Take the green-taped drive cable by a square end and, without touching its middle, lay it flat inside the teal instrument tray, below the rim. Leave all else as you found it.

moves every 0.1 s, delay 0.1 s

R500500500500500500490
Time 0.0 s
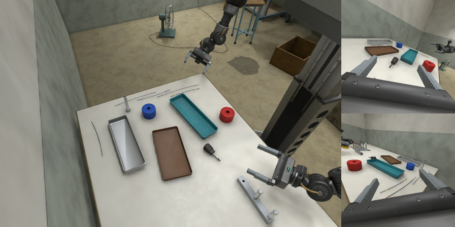C550 R533677488459507409415461535110e591611561 L579677350416507554554498584110e679617313

R499493499503500499500 L500492500
R497483498507501498481 L500480500
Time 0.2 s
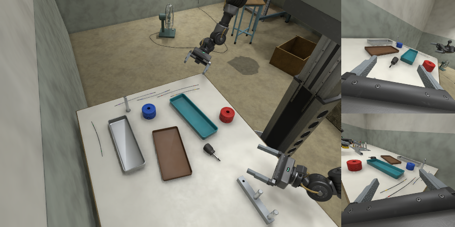C550 R533677488459507409415461535110e591611561 L579677350416507554554498584110e679617313

R495475498512502496500 L500470499
R495471497515502495487 L501465500
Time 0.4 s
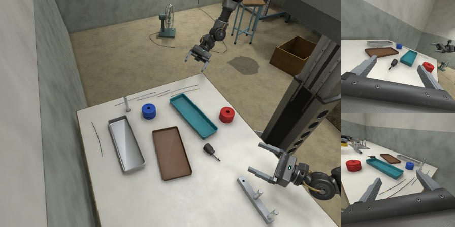C550 R532673488459514410414460533091e589606565 L579672350416507554554498584110e680615312

R495468497517502495500 L501464500
R496469497518502494490 L500464500
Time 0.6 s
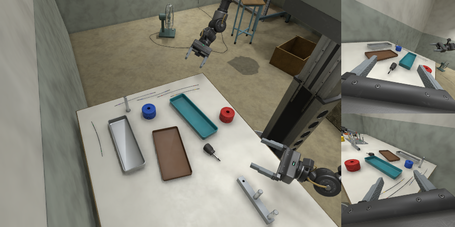C550 R531666487458525413414460530081e585596571 L579664350416507554554498584110e682611308

R495470497518502494500 L500464500
R495471497517502494491 L500464500
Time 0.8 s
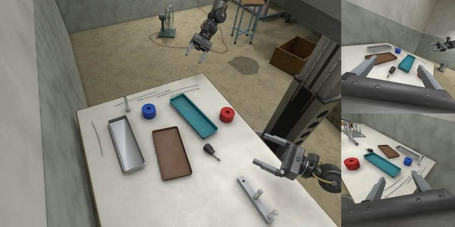C550 R530660486457538418413460527071e582586575 L579657350416507554554498584110e684607305

R494471497517502495500 L500464500
R493472496517502495490 L500464500
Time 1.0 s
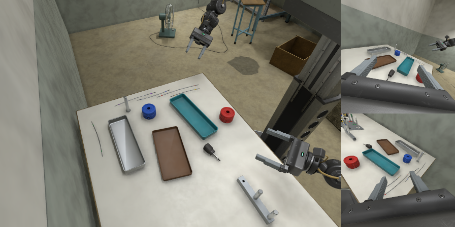C550 R529652485458552426411460522062e580574579 L579647350416507554554498584110e687600300

R492472495517502494500 L500464500
R490473494518502494491 L500464500
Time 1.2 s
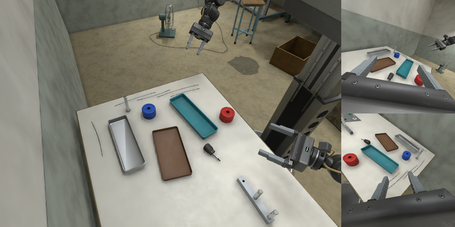C550 R528648485459560432410460520052e579572579 L579642350416507554554498584110e687598299

R489475493518502494500 L500465499
R487475491518503494490 L500464499
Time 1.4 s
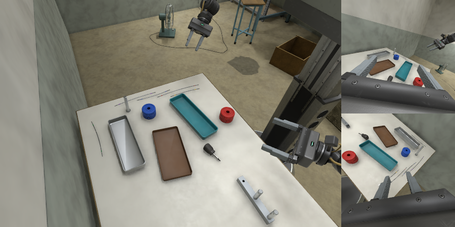C550 R526642483460570441409462516043e576568579 L579634350416507554554498584110e688593296

R484476489517503494500 L500464500
R481478487517502494491 L500464500
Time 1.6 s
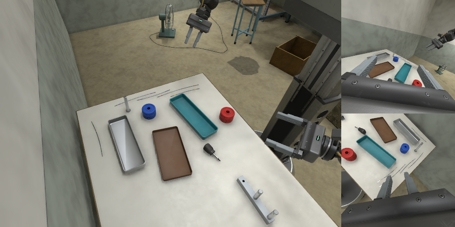C550 R523637482462578451408463513033e571568576 L579627350416507554554498584110e689589294

R479482485518502494500 L500464500
R477483482518503494500e440488439 L499463499
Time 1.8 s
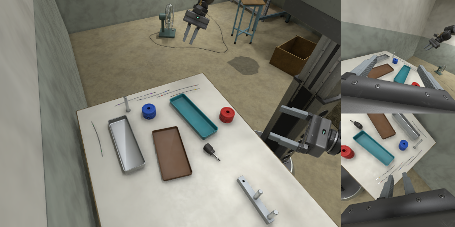C550 R519633479464585461407465510024e562569568 L579619350416507554554498584110e689584292

R477487481517503495500e446478440 L499467499
R478490482515502495500e456474444 L500470500
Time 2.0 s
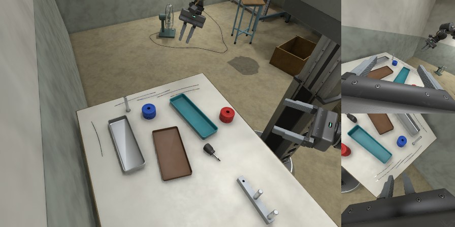C550 R514629476466590472406467508024e550567557 L579612350416507554554498584110e689579290

R486494487510502496500e473482461 L501479500
R494497494
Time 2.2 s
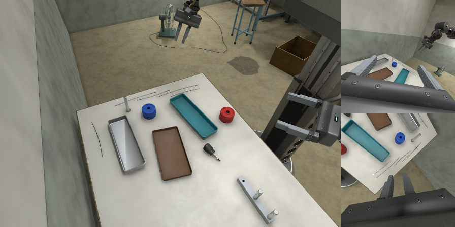C550 R510628472469593482405469506024e541562546 L579606349416507554554498584110e689574288

L501497502
hold
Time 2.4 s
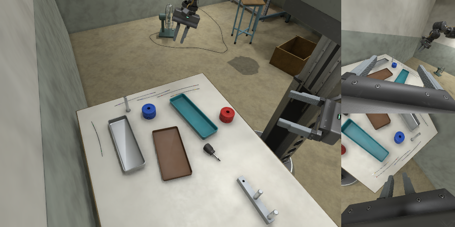C550 R509627471469594484405470506024e538560541 L579605349416507554554498584110e690572287

hold
hold
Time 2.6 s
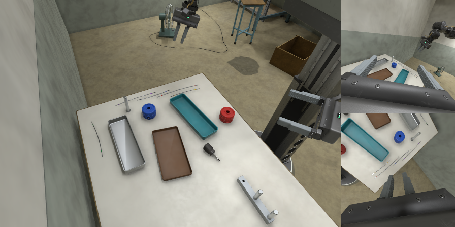C550 R509627472469594484405470507024e538560541 L579604350416507554554498584110e690572288

hold
R501500498 L500501498
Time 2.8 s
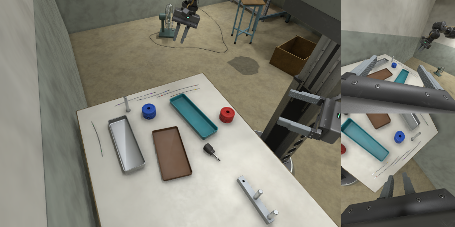C550 R509627471469594484405470506024e538560541 L579604350416507554554498584110e690572288

R501500499
hold
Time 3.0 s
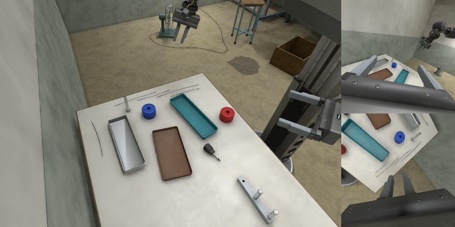C550 R509627471470594484405470506024e538560541 L579605349416507554554498584110e690572288

R500500500 L500500500
hold
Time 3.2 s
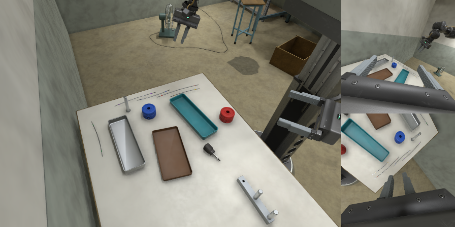C550 R509627471469594484405470506024e538560541 L579605349416507554554498584110e690572288

hold
B501500501
B508500506
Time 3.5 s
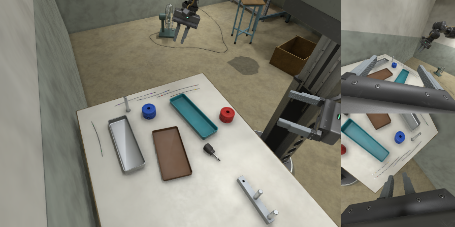C550 R509627471470594484405470506024e538560541 L579605349416507554554498584110e690572288

B520500516
B532501526
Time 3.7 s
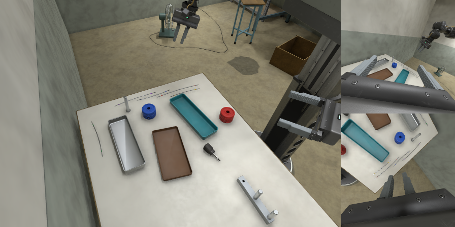C550 R508627469469594483405470505024e532560537 L579604348415507553553499585110e689572287

R494503496 B543501535
B553502542
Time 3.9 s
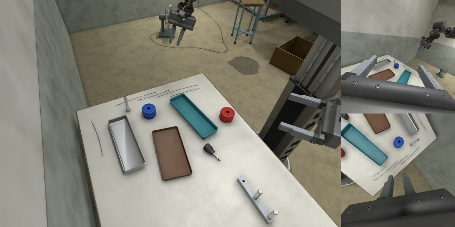C550 R502627462470594482405470502024e526560533 L577604344414507550550499587110e689572286

L497502496 B559502547
L501500498 B562503549
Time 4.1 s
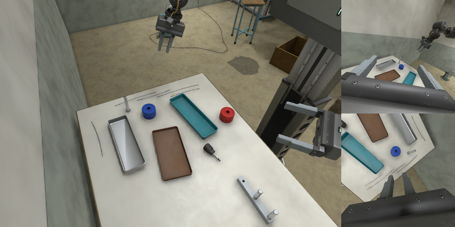C550 R489627447471594480405470496024e511560520 L572605334411507545545498589110e688572284

R501500499501500500500 B560503548
B558503546
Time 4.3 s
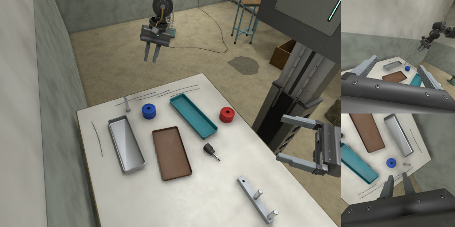C550 R476628429473594479405470489024e492560503 L567605322408507538538498593110e688572282

L501500500 B551502539
B543501533
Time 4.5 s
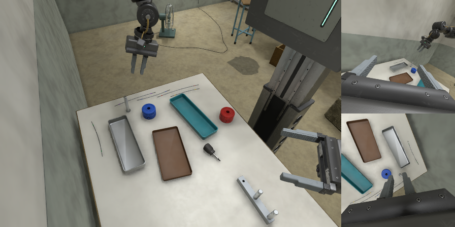C550 R466628411475594477406470482024e476560485 L565605311405507531531498595110e687572280

R501499502 B531501524
B519501516
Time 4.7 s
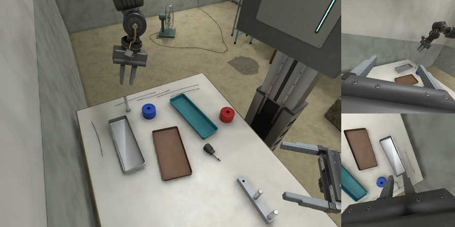C550 R458628396476594476407471477024e465560472 L562605302404507526526498597110e687572278

R504497506 L503497505
hold
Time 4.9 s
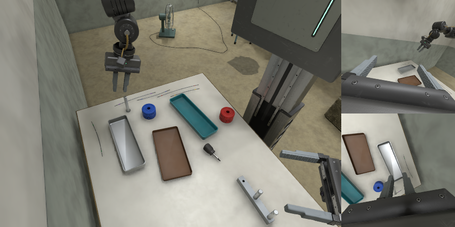C550 R455628389477594476408471474024e460560465 L561605298403507523523498597110e687572277

hold
hold
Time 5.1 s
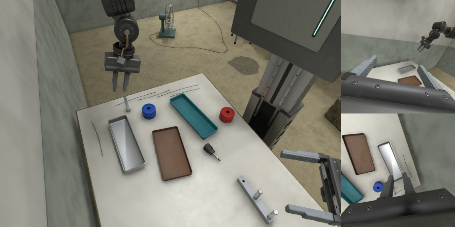C550 R456628390477594475408470474024e460560465 L562605298403507523523498597110e686572277

R498501498
hold
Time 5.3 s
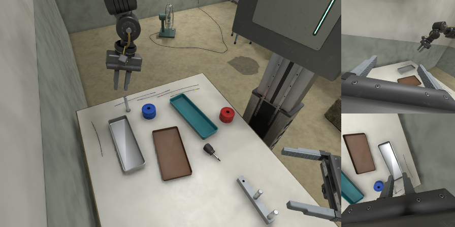C550 R456627391476594475408470474024e460560466 L562604299403507523523498597110e686572277

hold
hold
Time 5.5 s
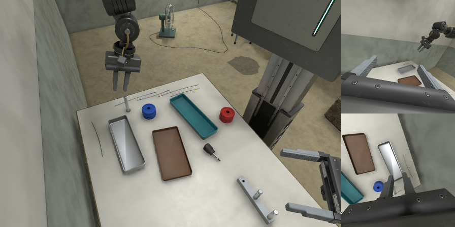C550 R455628390477594475408470474024e460560465 L561605298403507523523498597110e686572277

hold
hold
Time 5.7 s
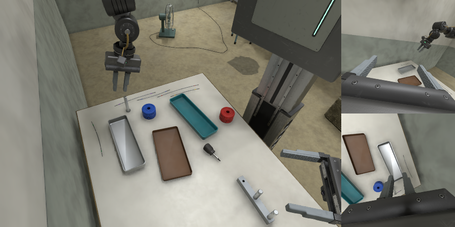C550 R456627390477594475408470474024e460560465 L562605299403507523523498597110e686572277

hold
R499502499 L499502499
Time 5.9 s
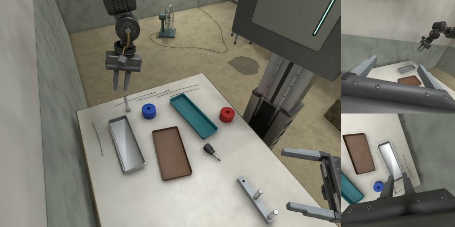C550 R456627391476594475408470474024e460560465 L562605299403507523523498597110e687572277

R500507500e500507500 L500507500e500507500
R501513501e500514500 L501513501e500513500
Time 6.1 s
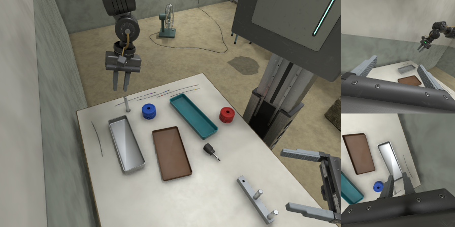C550 R455628390477594475408470474024e460560465 L562605299403507523523498597110e686572277

R501519501e500519500 L501518501e500519500
R500523500e500522500 L500523500e500523500
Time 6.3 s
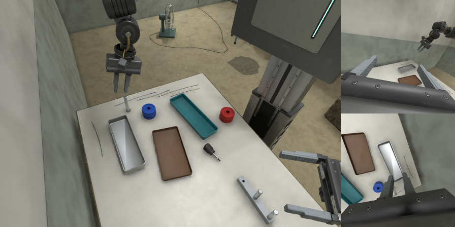C550 R456630390477594475408470474024e460563465 L562608299403507523523498597110e686575277

R499528500e500526500 L499528500e499527501
R499528500e501526500 L499528499e499527501
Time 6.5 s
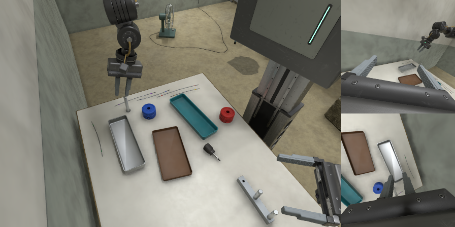C550 R456635390476594475408470474024e460568465 L562612299403507523523498597110e687580277

R500522500e500522500 L500522500e500522500
R500521500e500522500 L501522500e500521500
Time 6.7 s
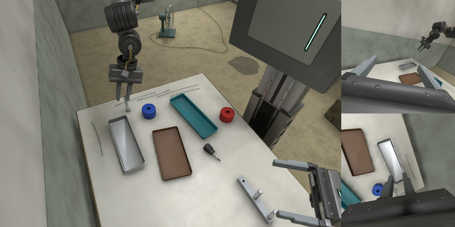C550 R456642390477594475408470474024e460573466 L562619299403507523523498597110e686586277

R500520500e500521500 L501521501e500521500
R500520500e500521500 L500520500e500521500
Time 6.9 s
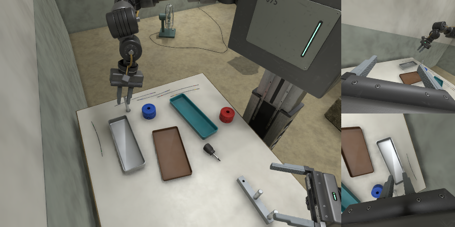C550 R456646390477594475408470474024e460578466 L562623299403507523523498597110e686590277

R500521500e500521500 L500520500e500521500
R500521500e500522500 L500521500e500521500
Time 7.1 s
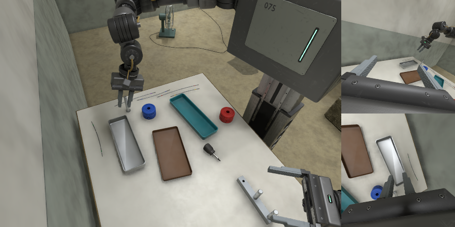C550 R456650390476594475408470474024e460582466 L562627299403507523523498597110e686595277

R500521500e500521500 L500521500e500521500
R500521500e500521500 L500521500e500522500
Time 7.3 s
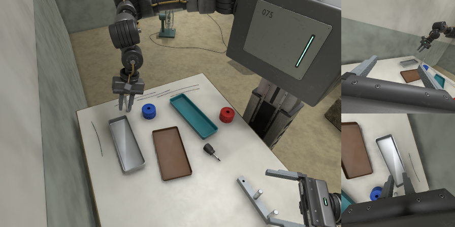C550 R456655390477594475408470474024e460587466 L562632299403507523523498597110e686599277

R500523500e500522500 L500523500e500523500
R500522500e500522500 L500522500e500522500
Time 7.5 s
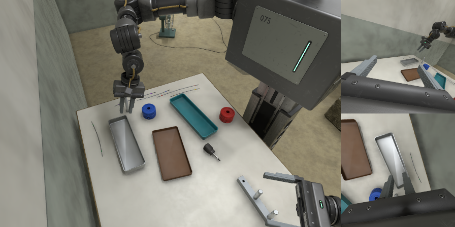C550 R456659390477594475408470474024e460591466 L562636299403507523523498597110e686604277

R500521500e500521500 L500521500e500521500
R500518500e500519500 L500518501e500519499
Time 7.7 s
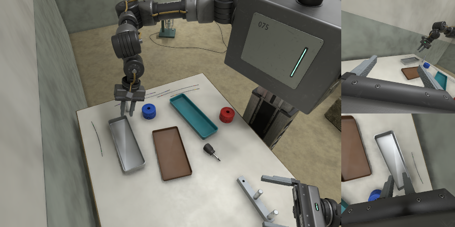C550 R456664390477594475408470474024e460596466 L562641299403507523523498597110e686608277

R500513500e499517500 L500513501e500515498
R500507500 L500508500e500510499
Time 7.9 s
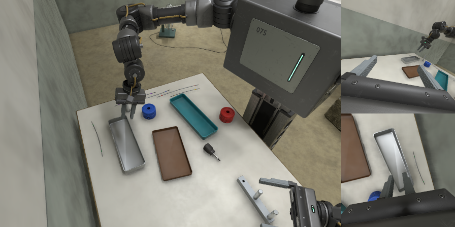C550 R456668390477594475408470474024e460600465 L562645299403507523523498597110e686612277

hold
hold
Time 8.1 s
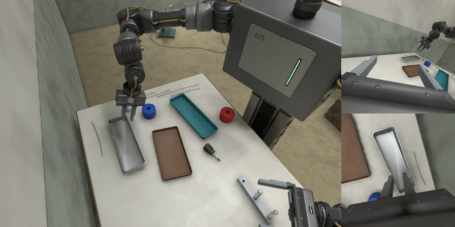C550 R455670390476594475408470474024e460603465 L562647299403507523523498597110e686615277

hold
hold
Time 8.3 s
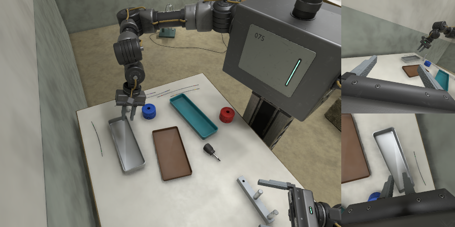C550 R455670390476594475408470474024e460602465 L562647299403507523523498597110e686615277

hold
R488506493499499497500e499495501
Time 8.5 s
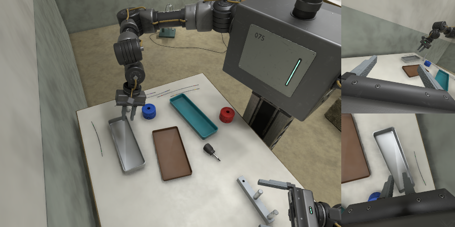C550 R456670390476594475408470474024e460602465 L562647299403507523523498597110e686615277

R474511485498498494500e498489497
R462513479497497490500e498493489
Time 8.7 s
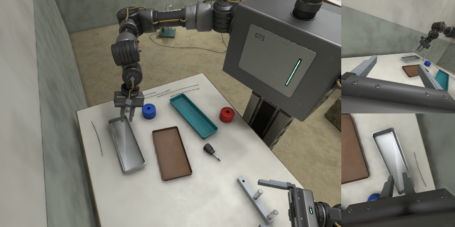C550 R453671388479594474407473474024e460602465 L562647299403507523523498597110e686615277

R457515475497495488500e498499479
R457519474496495487500
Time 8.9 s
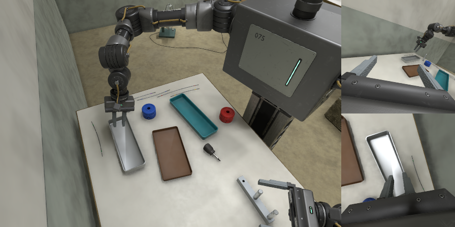C550 R445674384488595472406480472024e459600463 L562647299403507523523498597110e687615277

R459521474496495487500
R466524477496496489500
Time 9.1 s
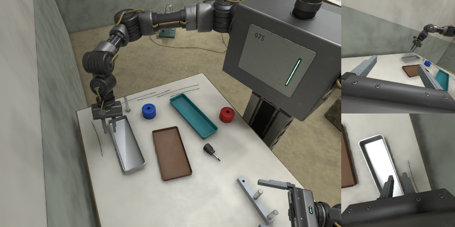C550 R436678378498595470406488469024e459601457 L562647299403507523523498597110e687615277

R472527479497496490500e506505443
R480529484498497493500e509504445
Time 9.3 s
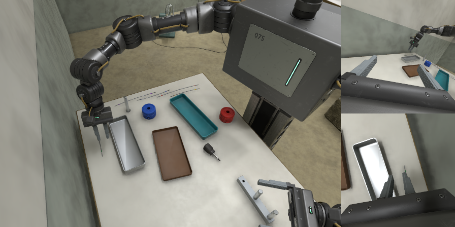C550 R429684374507594468406495466024e459603447 L562647299403507523523498597110e686615277

R487526487498499497500e509509457
R495521493499500499500
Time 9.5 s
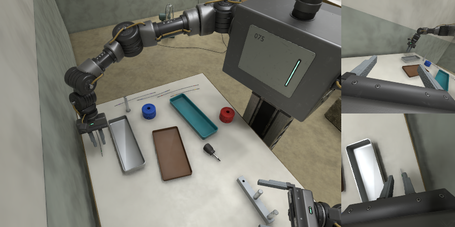C550 R426689370512594467407500464024e461603434 L562647299403507523523498597110e687615277

R498512498
hold
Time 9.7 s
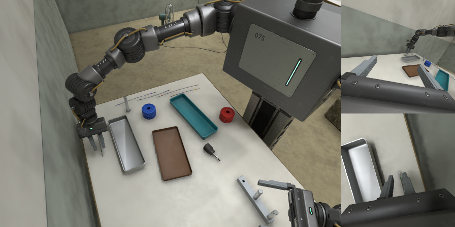C550 R425694369513593466407500464024e463606428 L562647299403507523523498597110e686615277

hold
hold
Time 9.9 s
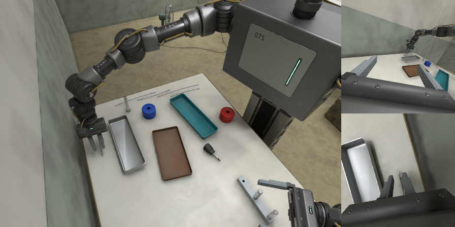C550 R425694369513593466407500464024e464606427 L562647299403507523523498597110e686615277

hold
hold
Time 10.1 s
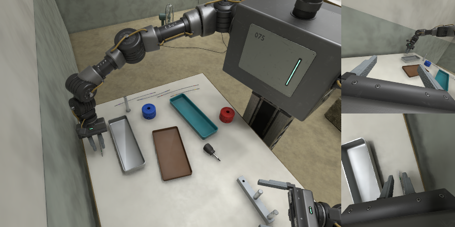C550 R425694369513593466407500464024e463606427 L562647299403507523523498597110e686615277

R500500501
R500500502
hold
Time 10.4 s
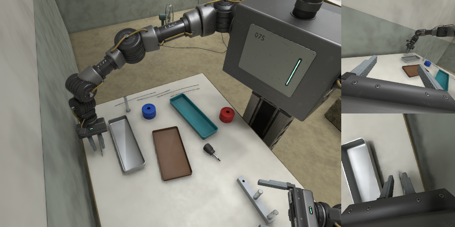C550 R425694369513593466407500464024e463606427 L562647299403507523523498597110e686615277

hold
hold
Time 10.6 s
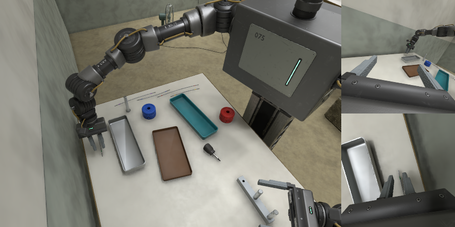C550 R425694369513593466407500464024e463606428 L562647299403507523523498597110e686615277

R500509498500500500491
R500517496
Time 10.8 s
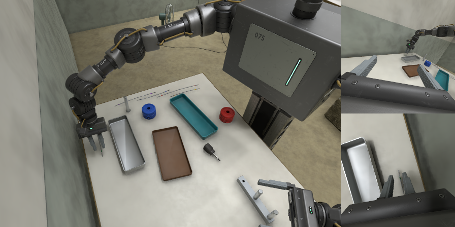C550 R425694369513593466407500464024e463606428 L562647299403507523523498597110e686615277

R501520495
R501517495500501500500
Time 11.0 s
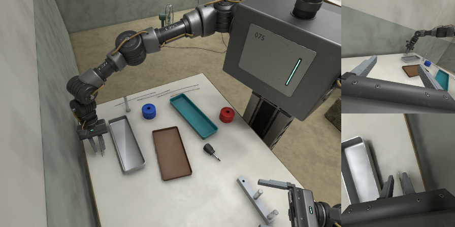C550 R425697369513593466407500464020e465609425 L562647299403507523523498597110e686615277

R501514497
R500510499
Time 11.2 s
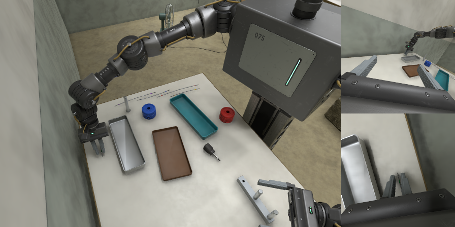C550 R425701368513593466407500464015e466611422 L562647299403507523523498597110e686615277

hold
hold
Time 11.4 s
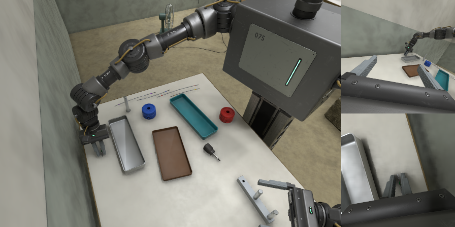C550 R425703367513593466406500465015e468613420 L562647299403507523523498597110e686615277

hold
R500500500500500500485
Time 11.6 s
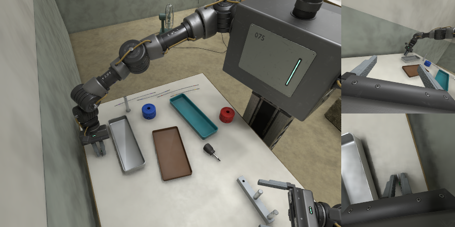C550 R425703367513593466406500465015e468613420 L562647299403507523523498597110e686615277

hold
hold
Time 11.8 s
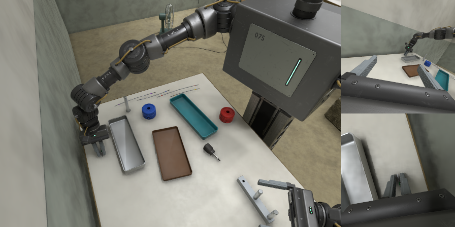C550 R425703367513593466406500465005e468613420 L562647299403507523523498597110e686615277

hold
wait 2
R501488500
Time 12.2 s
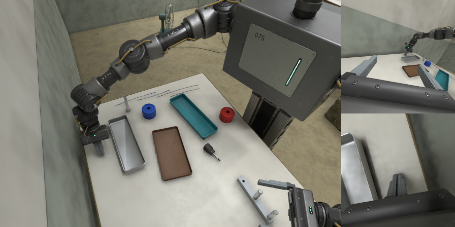C550 R425703367513593466406500465001e468613420 L562647299403507523523498597110e686615277

R501474499
R502459499
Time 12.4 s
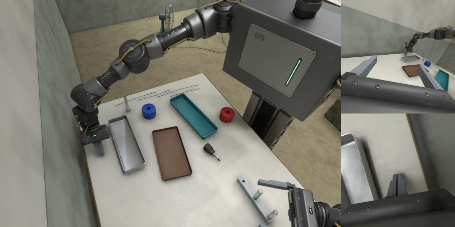C550 R425702367513593466406500465001e467612421 L562647299403507523523498597110e686615277

R506451499
R512446499
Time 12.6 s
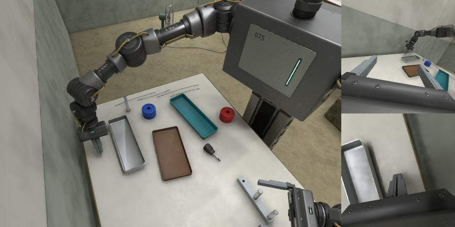C550 R425694367513593466406500465001e464607426 L562647299403507523523498597110e686615277

R520447499
R531453500
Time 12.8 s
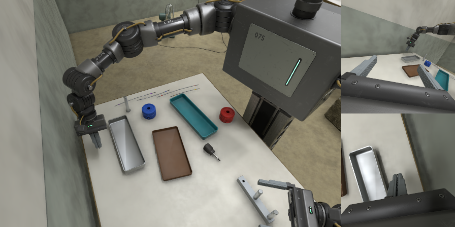C550 R427683367512593466406500465001e461600432 L562647299403507523523498597110e686615277

R541462502
R550473503501501500500
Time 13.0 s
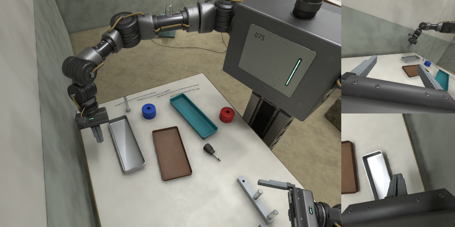C550 R433673366512593466406499465001e459595439 L562647299403507523523498597110e686615277

R555485504
R558493503501501499500
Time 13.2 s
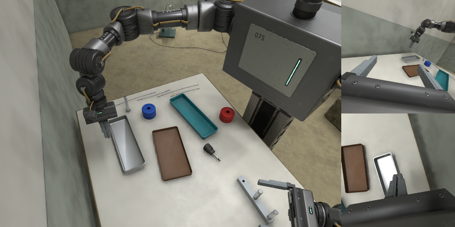C550 R443666367511594467406499466001e458593446 L562647299403507523523498597110e686615277

R559498503
R558501503
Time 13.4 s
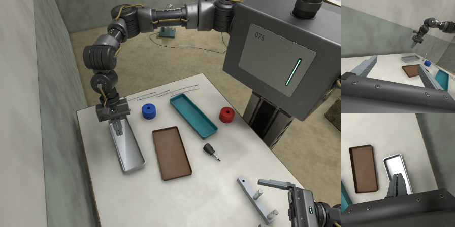C550 R455664368511594467406499466001e458593450 L562647299403507523523498597110e686615277

R557501504501501499500
R548501504
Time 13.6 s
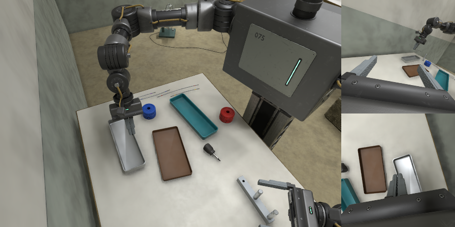C550 R467665369511594467406499467001e458595452 L562647299403507523523498597110e686615277

R539501503
R523501501
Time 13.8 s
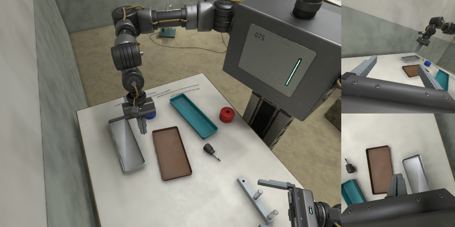C550 R477664370510594468405499468001e458596451 L562647299403507523523498597110e686615277

R509500500
hold
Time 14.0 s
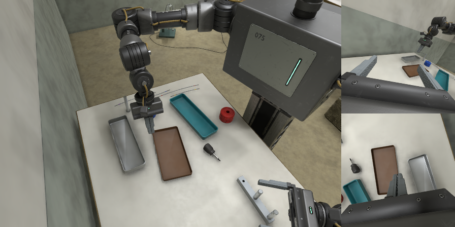C550 R483665370511594468405500468001e458596450 L562647299403507523523498597110e686615277

hold
hold
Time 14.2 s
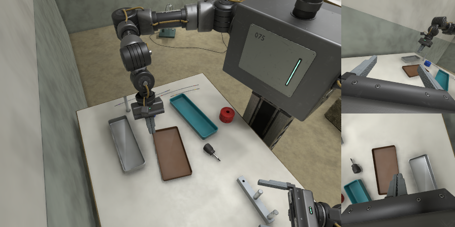C550 R483665370511594468405500468001e458596450 L562647299403507523523498597110e686615277

R500500500
hold
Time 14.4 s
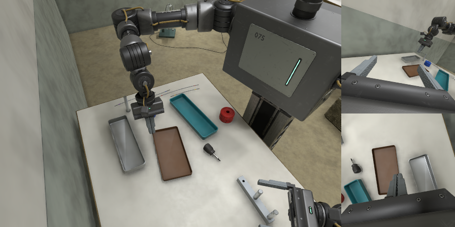C550 R483665370511594468405500468001e458596450 L562647299403507523523498597110e686615277

hold
B496500501
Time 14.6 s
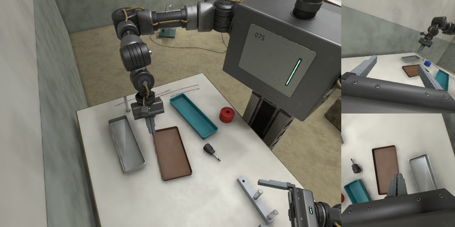C550 R483665370511594468405500468001e458596450 L562647299403507523523498597110e686615277

B486500505
B473500512
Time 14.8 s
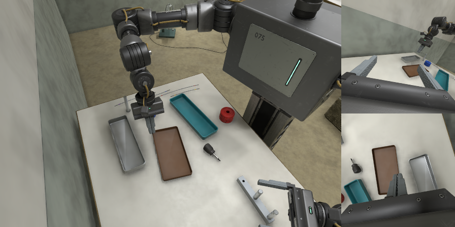C550 R483665371511594468405500468001e459596451 L562647299403507524523498597110e687615277

B461499521
L506497503 B452498527
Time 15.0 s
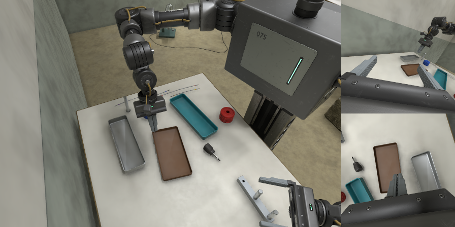C550 R487666374512594468405501468001e464596455 L565648302403507524524498597110e691615281

B445497529
B440497528
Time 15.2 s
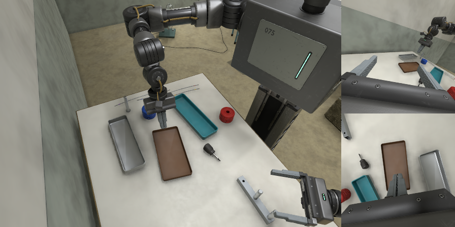C550 R497665378512594468406500465001e471596457 L578647308402507521521498598110e703615289

R500500500 B438497526
B438497525
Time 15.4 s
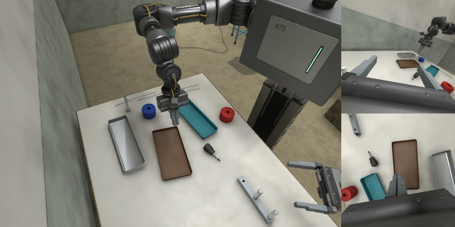C550 R509665381513594469408500462001e479596460 L592647315402507517517498599110e718614301

B442497523
B447497519
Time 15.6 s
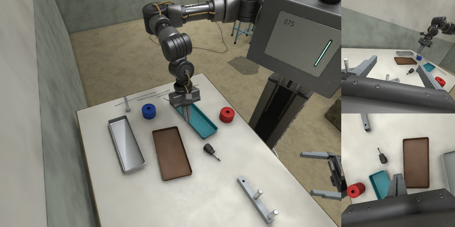C550 R521665386514594469409500458001e488596463 L607647323401507513513498599110e733614314

R499500500 L499501499 B458497514
B467498509
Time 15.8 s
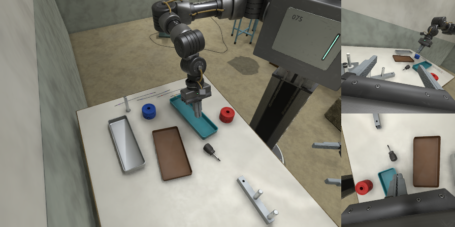C550 R532664391515594470411500455001e496596467 L620647331401507510510498599110e745614326

B480498503
B492498500
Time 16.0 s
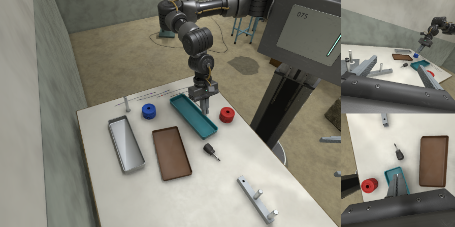C550 R538664395516594470411500453001e501596469 L627647336401507508508498600110e753615333

hold
hold
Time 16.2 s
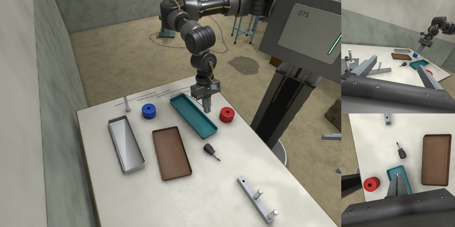C550 R540664396516594470412500453001e502596471 L628647338401507508508498600110e754615335

hold
hold
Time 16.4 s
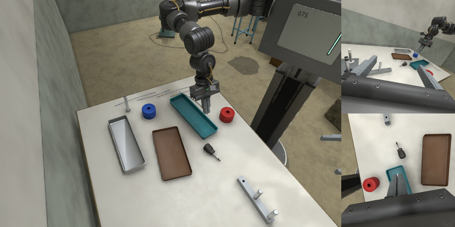C550 R539665396516594470411500454001e502596471 L627647337401507508508498600110e754615335

hold
hold
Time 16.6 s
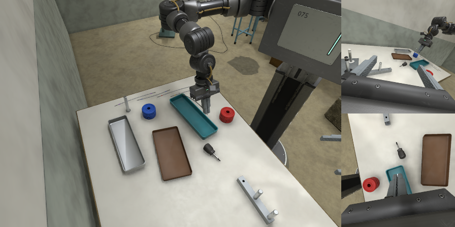C550 R539665396516594470411500454001e502596471 L628647337401507508508498600110e754615335

hold
B500500500
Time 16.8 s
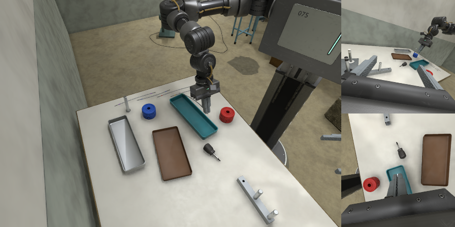C550 R539665396516594470411500454001e502596471 L628647337401507508508498600110e754615335

hold
hold
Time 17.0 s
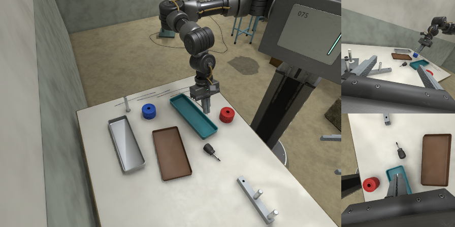C550 R539665396516594470411500453001e502596471 L628647337401507508508498600110e754615335

hold
R502512504
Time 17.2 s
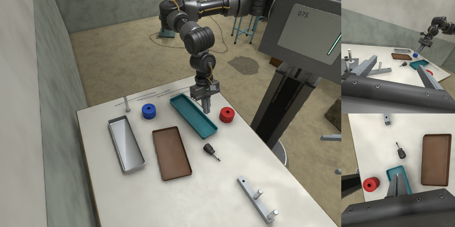C550 R539665396516594470411500453001e502596471 L628647337401507508508498600110e754615335

R504524507
R505533510
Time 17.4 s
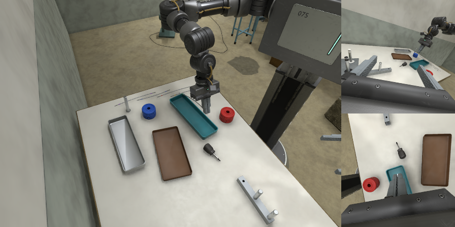C550 R539666396516594470411500454001e502597471 L628647337401507508508498600110e754615335

R504535510500501500500
R503539508
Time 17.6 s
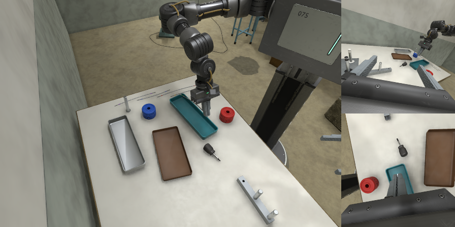C550 R540673398516594470411500453001e503602473 L628647337401507508508498600110e754615335

R502540504
R500539502
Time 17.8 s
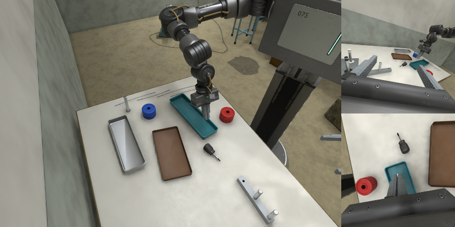C550 R541681400516594470411500454001e503607474 L628647337401507508508498600110e754615335

R500536501
R500531501
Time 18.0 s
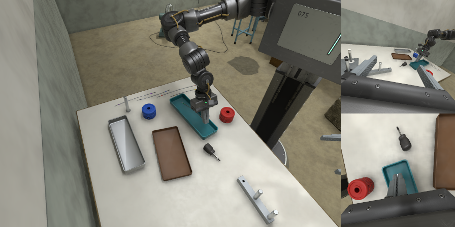C550 R541689400516594470411500454001e504612475 L628647337401507508508498600110e754615335

R500525501
R500519500
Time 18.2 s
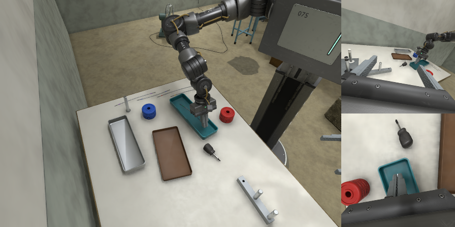C550 R541696400516594470411501454001e505617475 L628647337401507508508498600110e754615335

R500514500
R500507500
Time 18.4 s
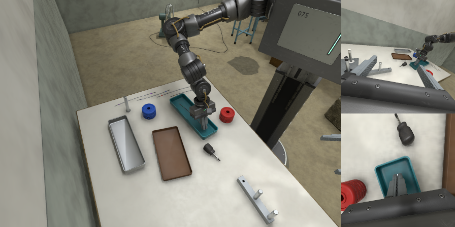C550 R541700400516594470411500454001e506619475 L628647337401507508508498600110e754615335

hold
hold
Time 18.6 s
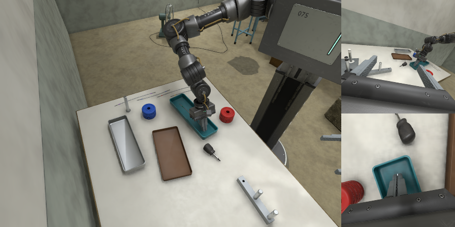C550 R541702400516594470411500454001e507620475 L628647337401507508508498600110e754615335

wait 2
R500500500500500500517
hold
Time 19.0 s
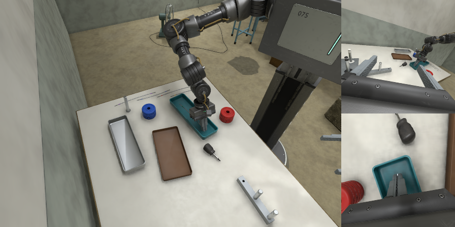C550 R541702400516594470411500454001e507620475 L628647337401507508508498600110e754615335

hold
hold
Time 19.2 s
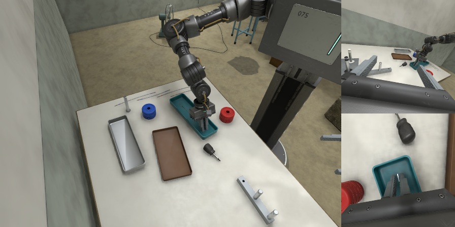C550 R541702400516594470411500454017e507620475 L628647337401507508508498600110e754615335

hold
hold
R500494501
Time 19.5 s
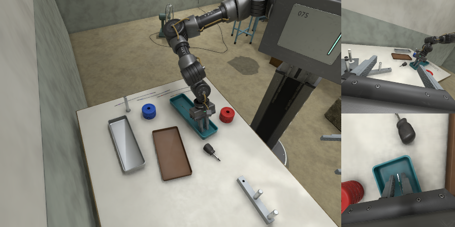C550 R541702400516594470411500454018e507620475 L628647337401507508508498600110e754615335

R499485502
R498474504
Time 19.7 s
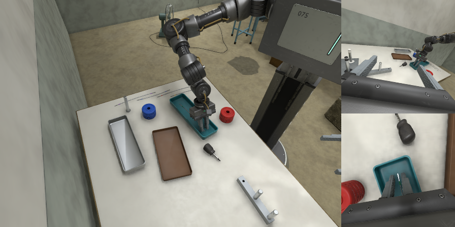C550 R541700401516594470411500454018e506620475 L628647337401507508508498600110e754615335

R497466506
R497458508e492471505
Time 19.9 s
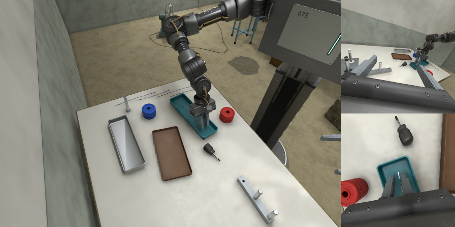C550 R541694402516594470411500454018e505617476 L628647337401507508508498600110e754615335

R500455511
R505456517500500500532
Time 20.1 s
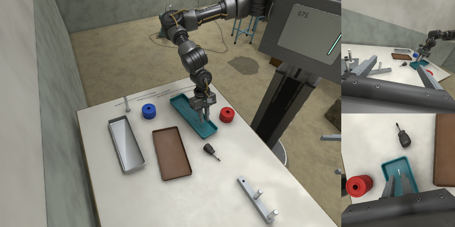C550 R540686403515594470411500454018e504611478 L628647337401507508508498600110e754615335

R511462524
R515471528
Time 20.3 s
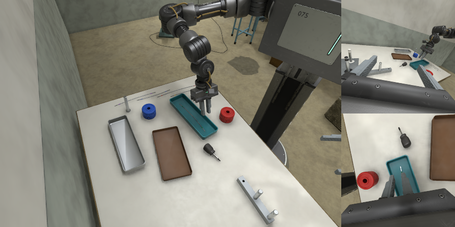C550 R542676407515594469411500454018e502605480 L628647337401507508508498600110e754615335

R516479527
R513488520
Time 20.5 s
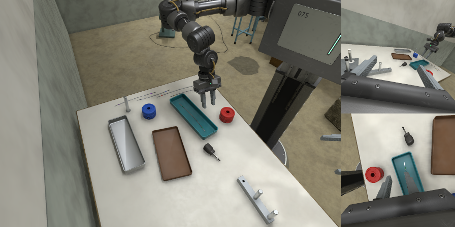C550 R545671413515594469411499454042e501601484 L628647337401507508508498600110e754615335

R507496510
R502499502
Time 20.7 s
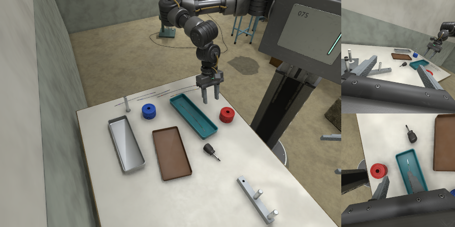C550 R547669417515594469411499454050e501600486 L628647337401507508508498600110e754615335

R500500500
hold
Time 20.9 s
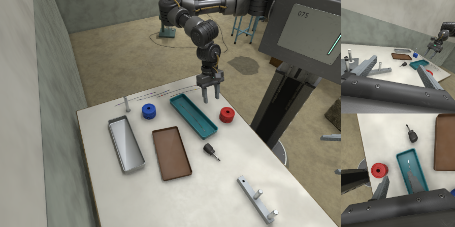C550 R547669417515594470411500454050e501600487 L628647337401507508508498600110e754615335

hold
hold
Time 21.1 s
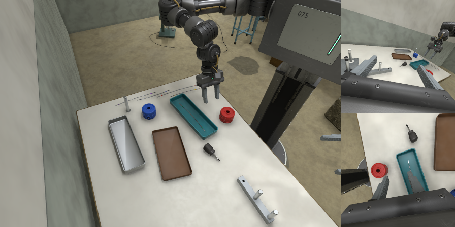C550 R547669417515594470411500454050e501599487 L628647337401507508508498600110e754615335

hold
hold
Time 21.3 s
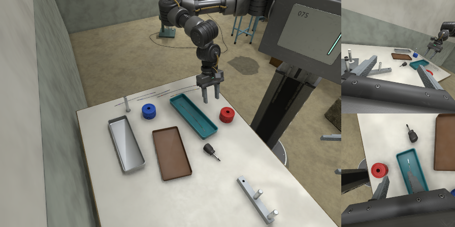C550 R547669417516594470411500454050e501600487 L628647337401507508508498600110e754615335

hold
hold
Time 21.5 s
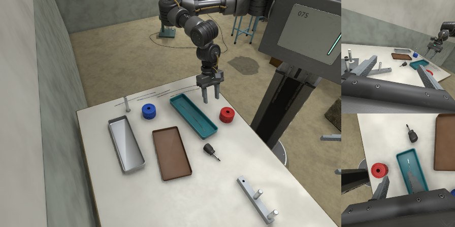C550 R547669417516594470411500454050e501600487 L628647337401507508508498600110e754615335

hold
hold
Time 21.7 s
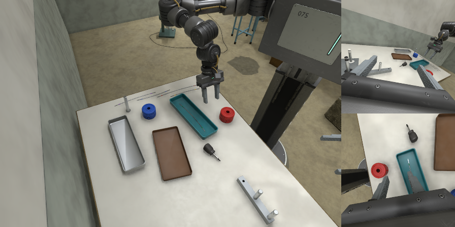C550 R547669417516594470411500454050e501600487 L628647337401507508508498600110e754615335

done
